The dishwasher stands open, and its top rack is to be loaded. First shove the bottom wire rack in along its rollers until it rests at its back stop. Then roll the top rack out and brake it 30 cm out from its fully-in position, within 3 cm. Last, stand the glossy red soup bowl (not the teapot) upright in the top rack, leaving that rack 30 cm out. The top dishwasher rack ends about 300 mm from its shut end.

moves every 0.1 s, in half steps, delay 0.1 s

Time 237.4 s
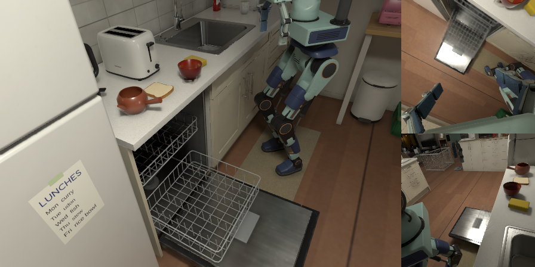C539 R563586481500600500478500597138e610495552

hold
R500504500
R500516500e500516500
R500530500e500532500
R500542500e500540500
R500550500e499542498
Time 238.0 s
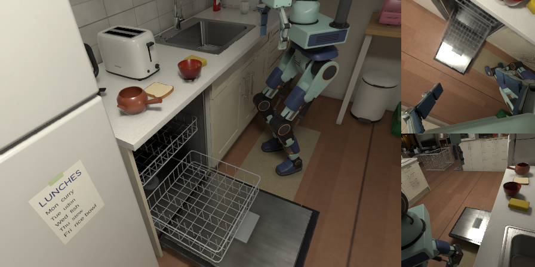C539 R563592481500600500478500597138e610501552

R500550500e499542498
R500544500e500542500
R500538500e500542500
R500540500e500542500
R500542500e500540500
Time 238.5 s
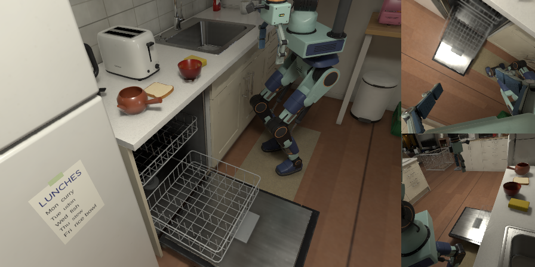C539 R563605481500600500478500597138e610513551

R500542500e500540500
R500540500e500540500
R500538500e500540500
R500530500e501538502
R500518500e502530504
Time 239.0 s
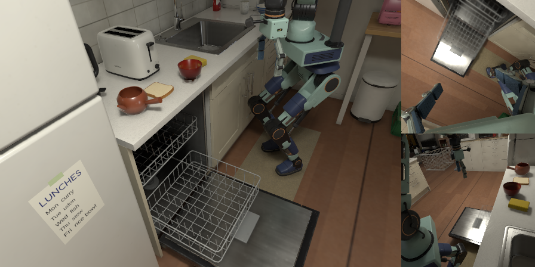C539 R563615481500600501478500597138e610522551

hold
hold
hold
hold
hold
R502512499501498502497
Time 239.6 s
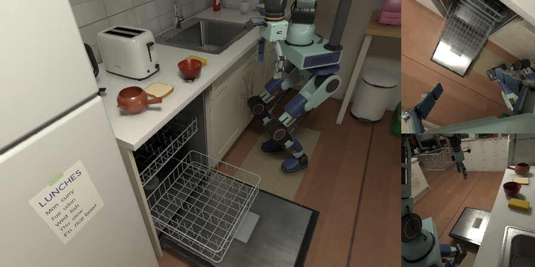C539 R563616481500600500478500597138e610525552

R503528497502496504488
R506552493505492506500
R506576493506486508483
R507592492508484512500
R509598491508484514482
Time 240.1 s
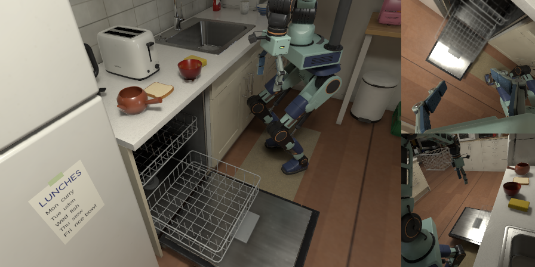C539 R564629480495600504470494595116e610528548

R510602489508482514500
R508602490508482512483
R507604490508482514500
R508602490507482515483
R510602489506482513500
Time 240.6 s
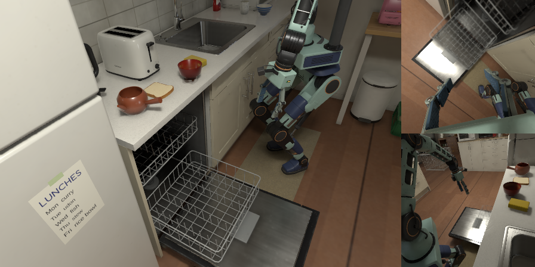C539 R566660477480597511455480587086e614541532

R508604490508482512483
R507600490508482514500
R508602490507482515483
R510602489507482515500
R508602490508482514483
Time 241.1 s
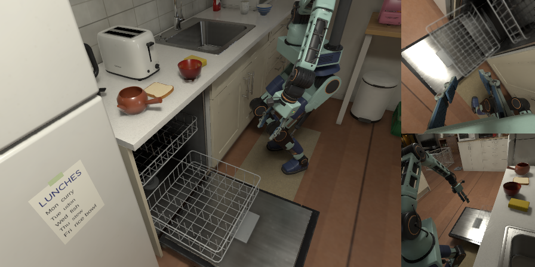C539 R569689474466593515444467576058e620561518

R508600490508482512500
R508604490506482513483
R510604489507482515500
R508602490508482514483
R510604489508480512500
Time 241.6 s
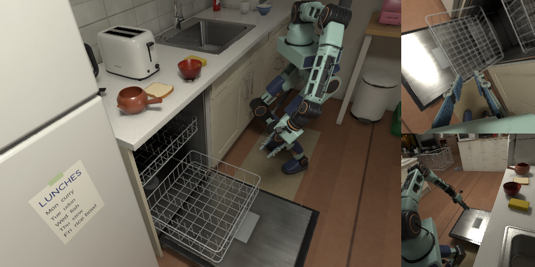C539 R571717471452586516437454562029e629588509

R508602490506480513483
R508600490506482513500
R511602491506482513489
R507592490506482513500
R507582490505484511494
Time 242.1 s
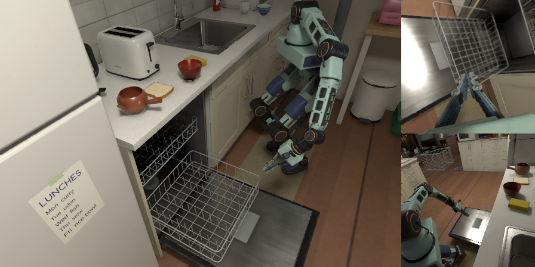C539 R573744468440579513434442547004e634621511

R506560493503490507500
R505536496502492504500
R501516497
hold
R500500500
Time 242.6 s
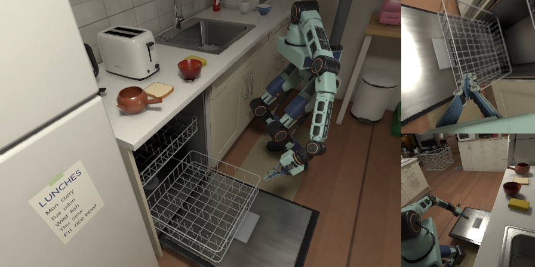C539 R574753467437576512433438542000e633634515

hold
R500502500
R500508500e501510502
R500518500e501522502
R500530500e501532502
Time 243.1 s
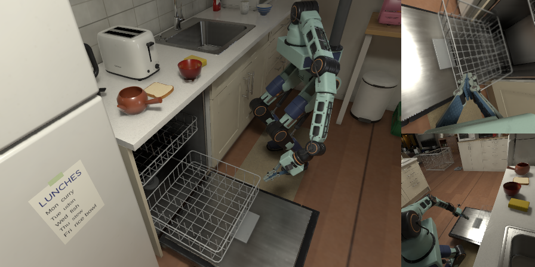C539 R574755467437577511433438542000e633637516

R500540500e497544503
R500546500e494552505
R500538500e498540501
R502534499e501534497
R501536497e500536500
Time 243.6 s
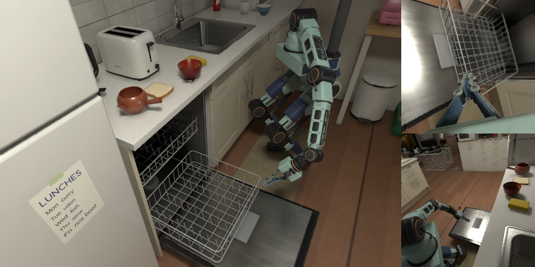C539 R574765467437576511433438542000e633646517

R500536500e500538500
R498534501e500534500
R500534500e499534498
R500536500e501534497
R500536500e501536497
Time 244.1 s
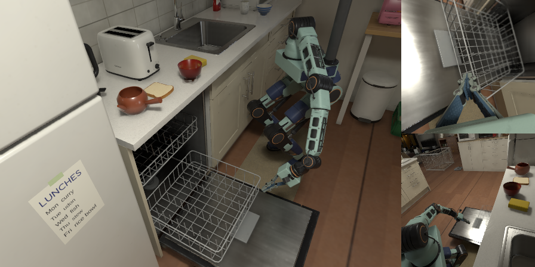C539 R574776467437577511433438542000e632656517

R500534500e501536497
R500534500e500536500
R502534499e500534500
R500534500e501532497
R500538500e499538498
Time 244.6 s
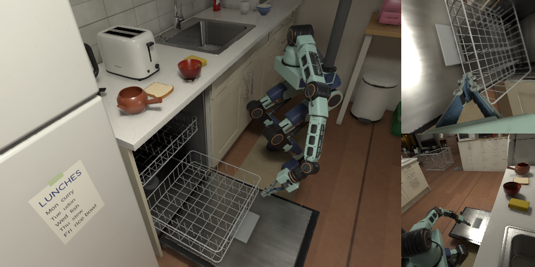C539 R574786467437577511433439542000e633668516

R500538500e500540500
R500532500e502534499
R500522500e506520493
R500512500e505506491
Re502500495
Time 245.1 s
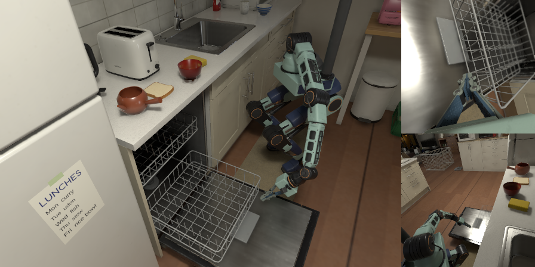C539 R574794467437576511433438542000e633674516

hold
hold
hold
R492500506
R481500511
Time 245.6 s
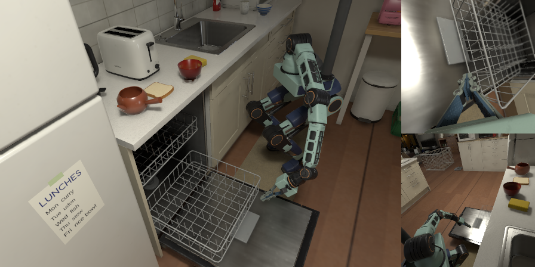C539 R574793467437577511433439542000e633674515

R468498517
R458498524
R453498526
R450500530
R435500541
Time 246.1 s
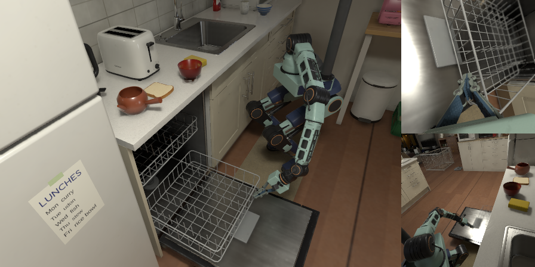C539 R564793473437577511433439542000e631670514

R423500548
R414500553
R408500558
R408498558
R406498559
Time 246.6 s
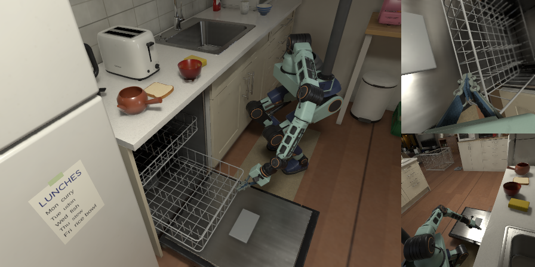C539 R542793487437577511433439542000e623667513

R407500556501500502500
R407500556
R407500556
R408498558
R408498558
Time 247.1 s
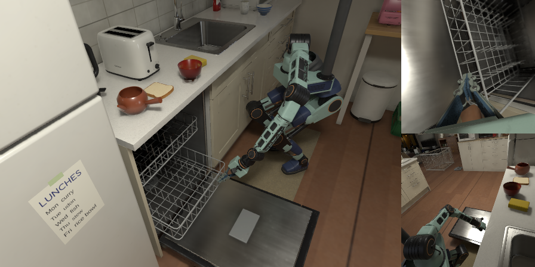C539 R514793504437577511433439542000e606668517

R406500559
R409500555
R414498553
R421498549
R438500537
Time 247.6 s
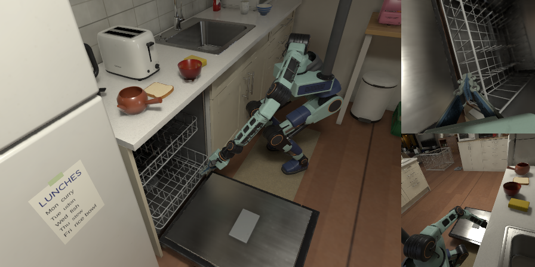C539 R490793520437577511433439542000e587670526

R459500525
R474500516
R487500506
hold
hold
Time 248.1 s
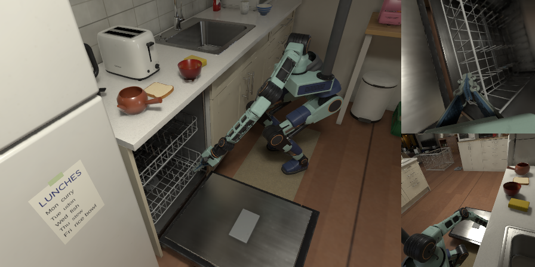C539 R483793524437577511433439542000e582671530

hold
R498500501
R495500503
R492500506
R490500507
R490500507
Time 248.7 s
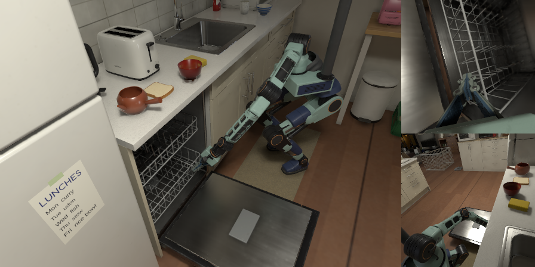C539 R482793525437577511433439542000e580672531

R489500505
R500500500
hold
hold
hold
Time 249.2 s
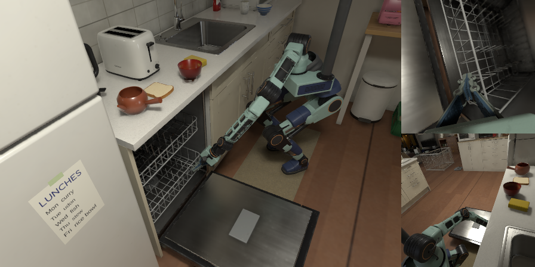C539 R482793525437577511433439542000e580672531

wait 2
R505490496503502501500
R512476488503502501510
R525452478504504500500
R534432473509506500521
R535412471511508499500
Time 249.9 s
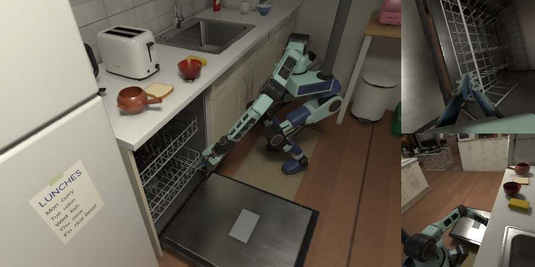C539 R485785521437576515435437542010e583666526

R530402475513510499520
R521396484513508500500
R516392491513508500526
R509392496513510499500
R505388496513510499525
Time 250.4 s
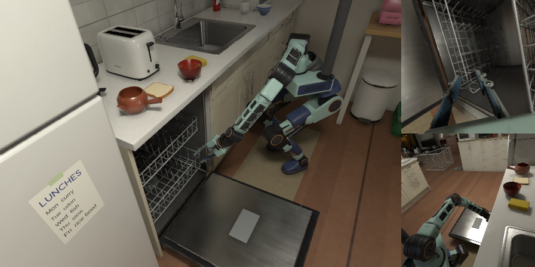C539 R492758517438573527438432539049e589643518

R504390498512510501500
R501388502512510501500
R495390504
R488390508
R483400510
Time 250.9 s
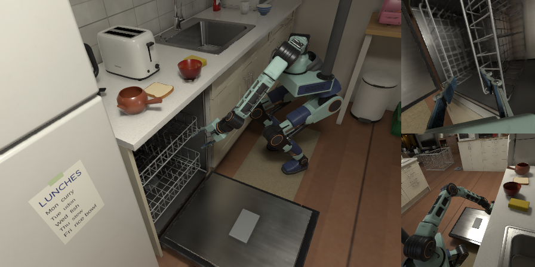C539 R492725517440571537440429538068e591616521

R476414515
R468454521
R460498523
R458528524
R464536521
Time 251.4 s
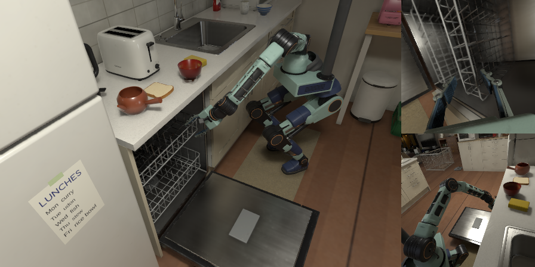C539 R483716522440571537440430538068e586610526

R473534517
R480524514
R489512505
hold
R500500500
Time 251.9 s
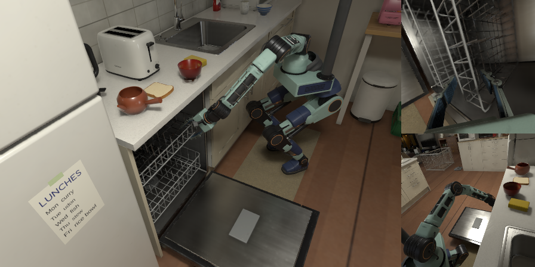C539 R478721525440571537440429538068e582616526

R500500500500500500460
R500500500500500500460
R500500500500500500460
R500500500500500500460
R500500500500500500460
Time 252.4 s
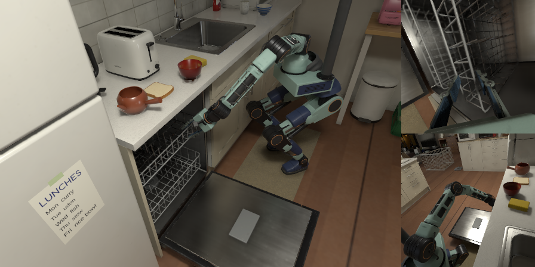C539 R478721525440571537440429538034e582616526

R502502499500500500466
hold
hold
hold
hold
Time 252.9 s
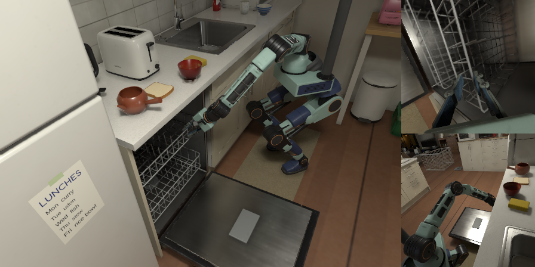C539 R478721525441572537439430538029e581615527

R509504496
R519504489
R535504480
R550504470
R569504458
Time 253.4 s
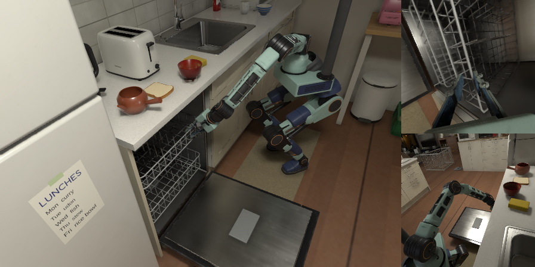C539 R483721522441572537439430538029e584614526

R580504450
R586504447
R590504446
R592504442
R590506446
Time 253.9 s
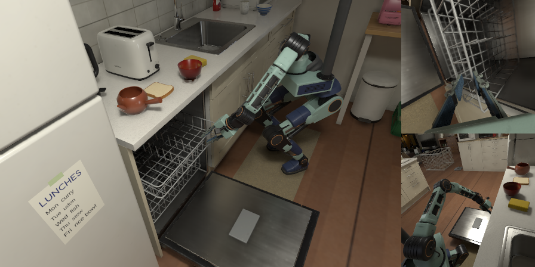C539 R506721508441572537439430538029e599611519

R588506447
R590506446
R588506447
R586506447
R575506452
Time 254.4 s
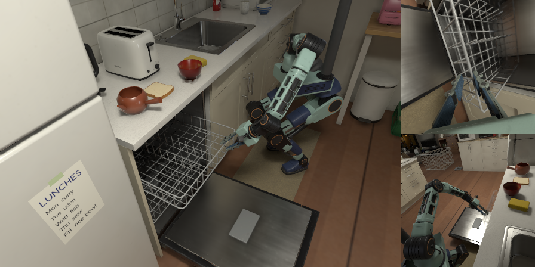C539 R529721493441572537439430538029e613610515

R559506462
R541506475
R524506485
R510506493
R503506497503500503529
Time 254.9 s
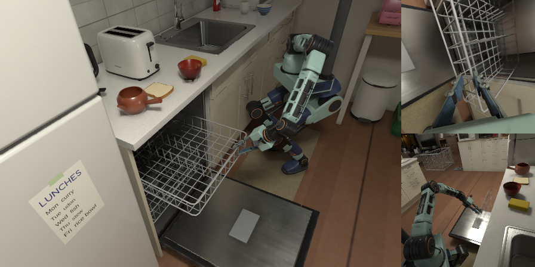C539 R541720486441572537439430538029e620612513

hold
hold
R498500501501502502500
R500498500
hold
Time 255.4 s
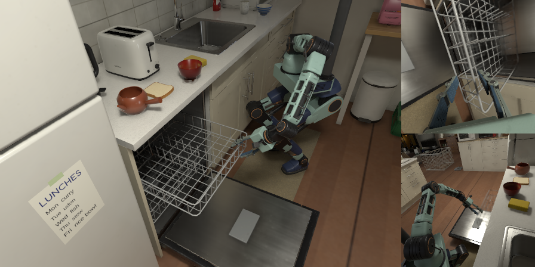C539 R541721486440571538440429538058e620613513

hold
hold
R507492497
R517478490500500500511
R527454483
R529434482497502499514
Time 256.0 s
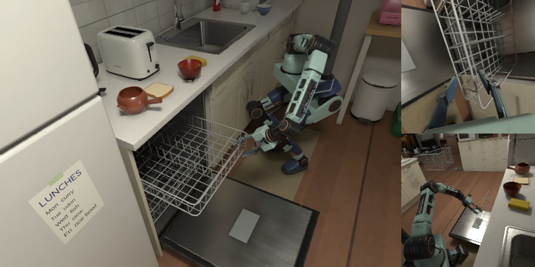C539 R544716483440571538440429538069e623610514

R514414496490508498500
R490402511483514497507
R476396520480516496500
R475400522482514495507
R473396523483514497500
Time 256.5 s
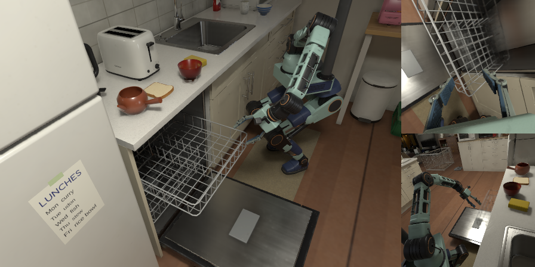C539 R543692485445577533443437552083e622593522

R473398523483514497506
R472400521483516497500
R472400521483516497507
R472398521482514495500
R472396521482514495506
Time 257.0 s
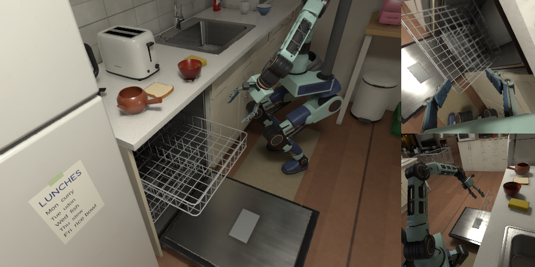C539 R535661492453585525450451571099e617571541

R473400523485514496500
R473400523486514498505
R471400524486512498500
R468402526486512498507
R464402532483514497500
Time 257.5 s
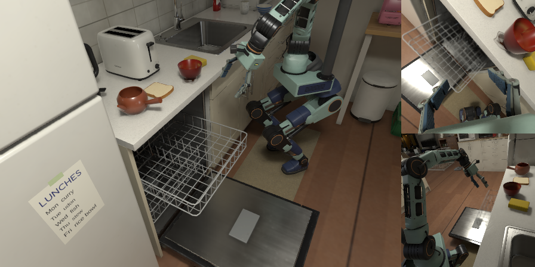C539 R528633499458589517458464584114e614563553

R461408535482514495509
R451416542480516496500
R444428550479518497511
R438452557474520496500
R434478563473520495509
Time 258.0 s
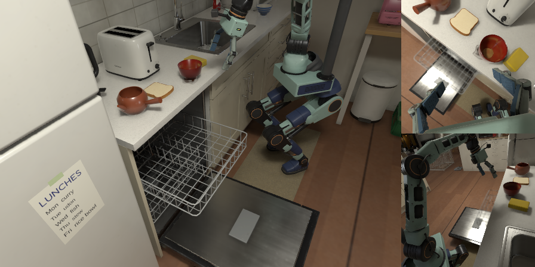C539 R516613510463593506470482594131e609561561

R426500569478518495500
R423512573481514498500
R430524567488510499500
R441526558494504501500e475506507
R458522539498502501500
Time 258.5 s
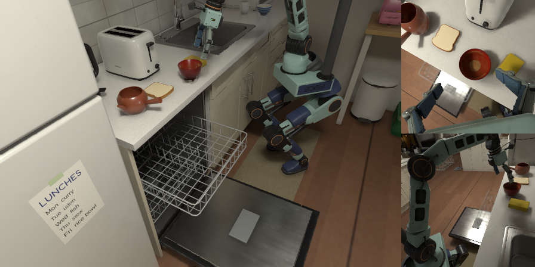C539 R495616530467594494482500598137e599560569

R474514525
R488508512
hold
hold
hold
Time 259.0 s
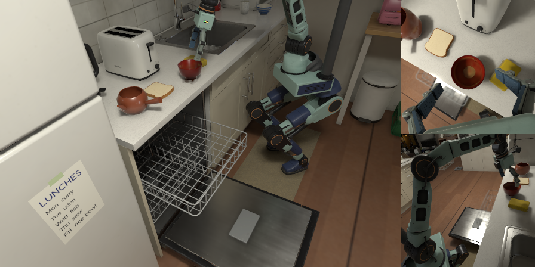C539 R492618533466594494483500599137e597561569

R497508499
R493520499
R488534497
R484544494
R482550495
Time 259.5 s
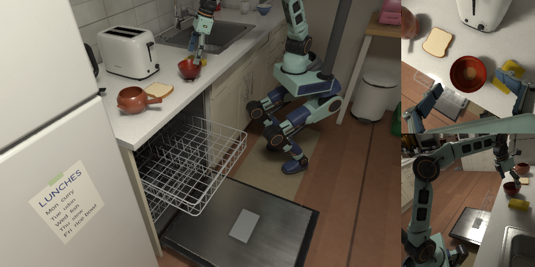C539 R490623533466594494483500599137e596562568

R482550495
R488536497
R492524497
R495512498
hold
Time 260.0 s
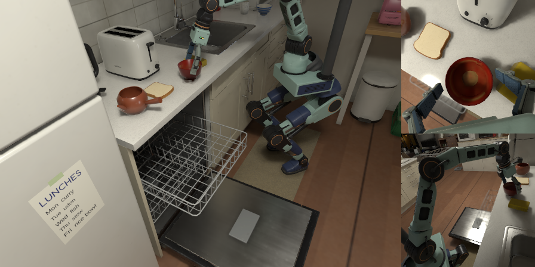C539 R487633532466594495483500599137e593564566

hold
R500498500500500500460
R500500500500500500460
R500500500500500500460
R500500500500500500463
hold
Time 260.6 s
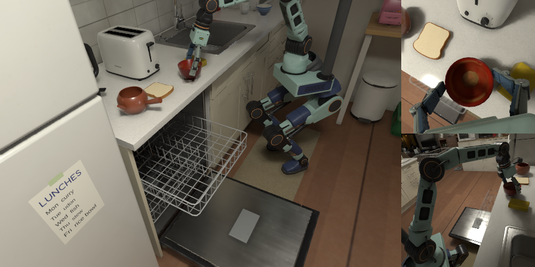C539 R486634532466594494483500599119e593564566

hold
hold
hold
R502488499
R505470497
R508442494
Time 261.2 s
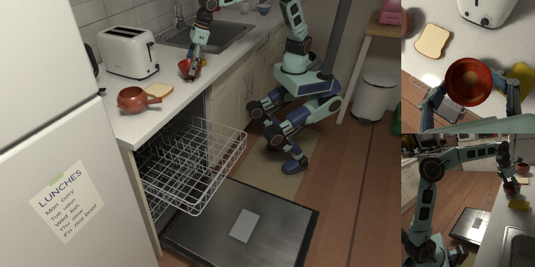C539 R487632532466594495483500599110e593564566

R514424487
R533422472500504500500
R552432456500510500500
R568460442500514500500
R577484434500516500500
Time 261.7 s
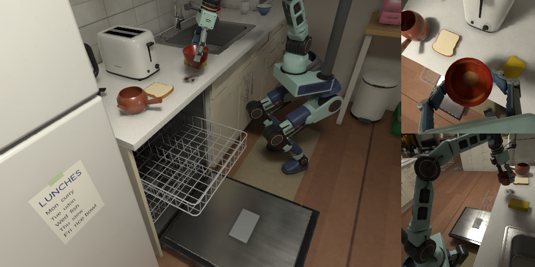C539 R496613524466594496488500599110e596563566

R583498431500518500500
R582506434499518498500
R578524435499520498500e537502470
R573544438499522498500
R556568450499524498500
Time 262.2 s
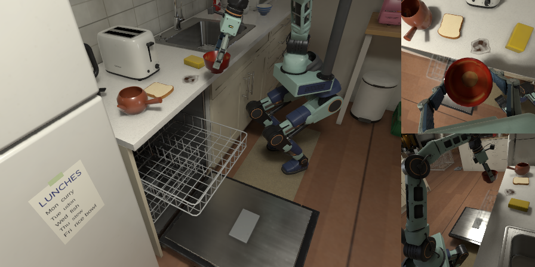C539 R520618503465594503509500600110e610562558

R537586465500524500500
R522600477500520500500
R512602488499518498500
R501606497499518498500
R496608502500516500500
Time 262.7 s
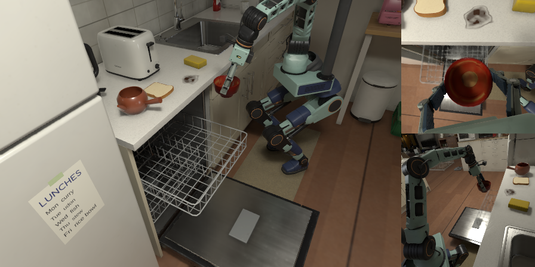C539 R525642498467594510527500596110e612565551

R495606503500516500500
R493604503498516501500
R493606503498518501500
R495606503500518500500
R495606503500516500500e487548453
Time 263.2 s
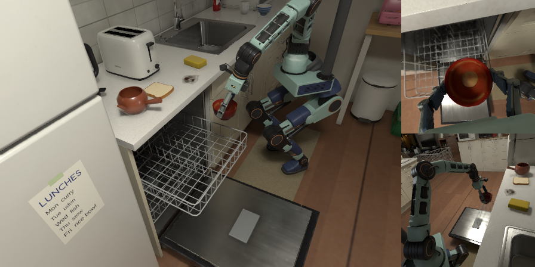C539 R523671499469594515543500590110e610573541

R495608503499516498500e486552456
R496600502498512501500
R496592502498506501500
R498590501500502500500
R498588501500502500500
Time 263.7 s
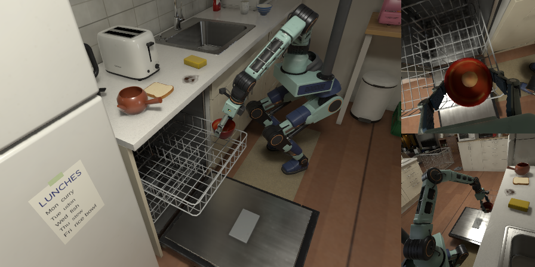C539 R522702499471594519553499585110e604590528

R500584500
R500578500
R500558500
R500536500
R502514499
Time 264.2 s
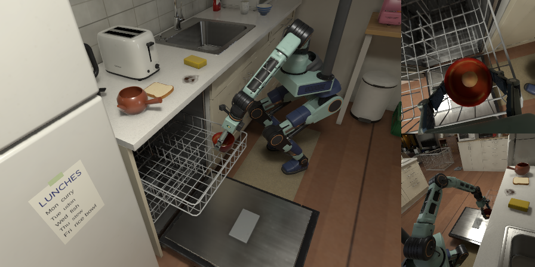C539 R522719500471594519554500584110e601599524

hold
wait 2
R500500500
R500504500
R500508500
R500508500
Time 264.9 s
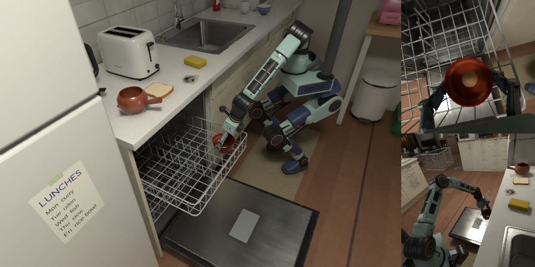C539 R522721499471594519554500584110e601601523

R500508500
R500510500
R500510500
R500508500
R500500500
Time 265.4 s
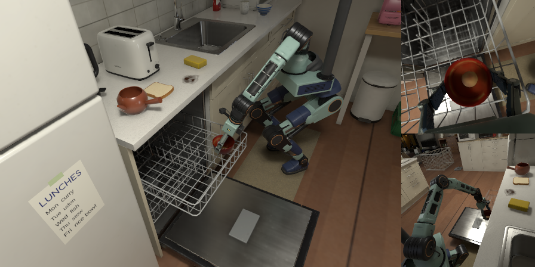C539 R522723499471594519554500584110e600602522

hold
hold
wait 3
R500500500500500500520
hold
hold
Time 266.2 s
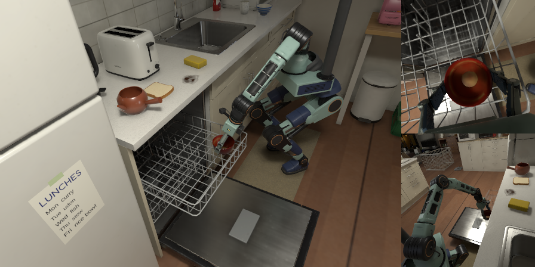C539 R522723499471594519554500584112e600602522

hold
hold
hold
R500498500
R500488500
R502472499
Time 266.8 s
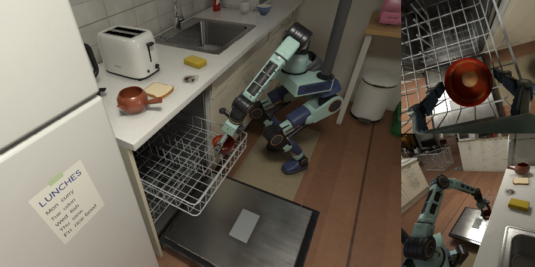C539 R522723499471594519554500584130e600601523

R507448497
R512424492500500500504
R520410486
R529406482500500500506
R533410481
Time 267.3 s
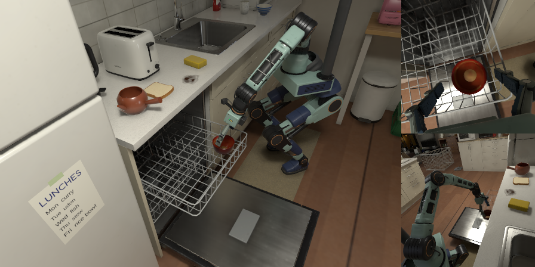C539 R526704497471594518553500585135e607589528

R529420482
R520444486
R512468492
R505486497
hold
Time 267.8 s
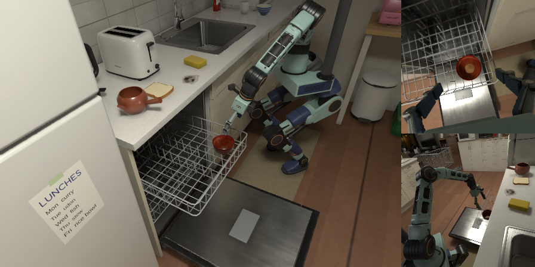C539 R532688493471594518553500585137e612582531

hold
hold
hold
hold
hold
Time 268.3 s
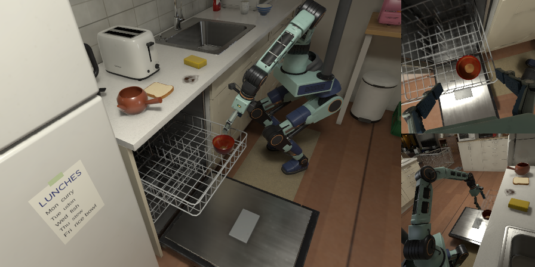C539 R532688493471594518553500585137e612583531

hold
hold
hold
hold
hold
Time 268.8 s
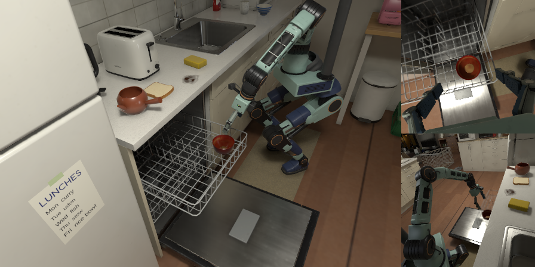C539 R532688493471594518553500585137e612583531

done
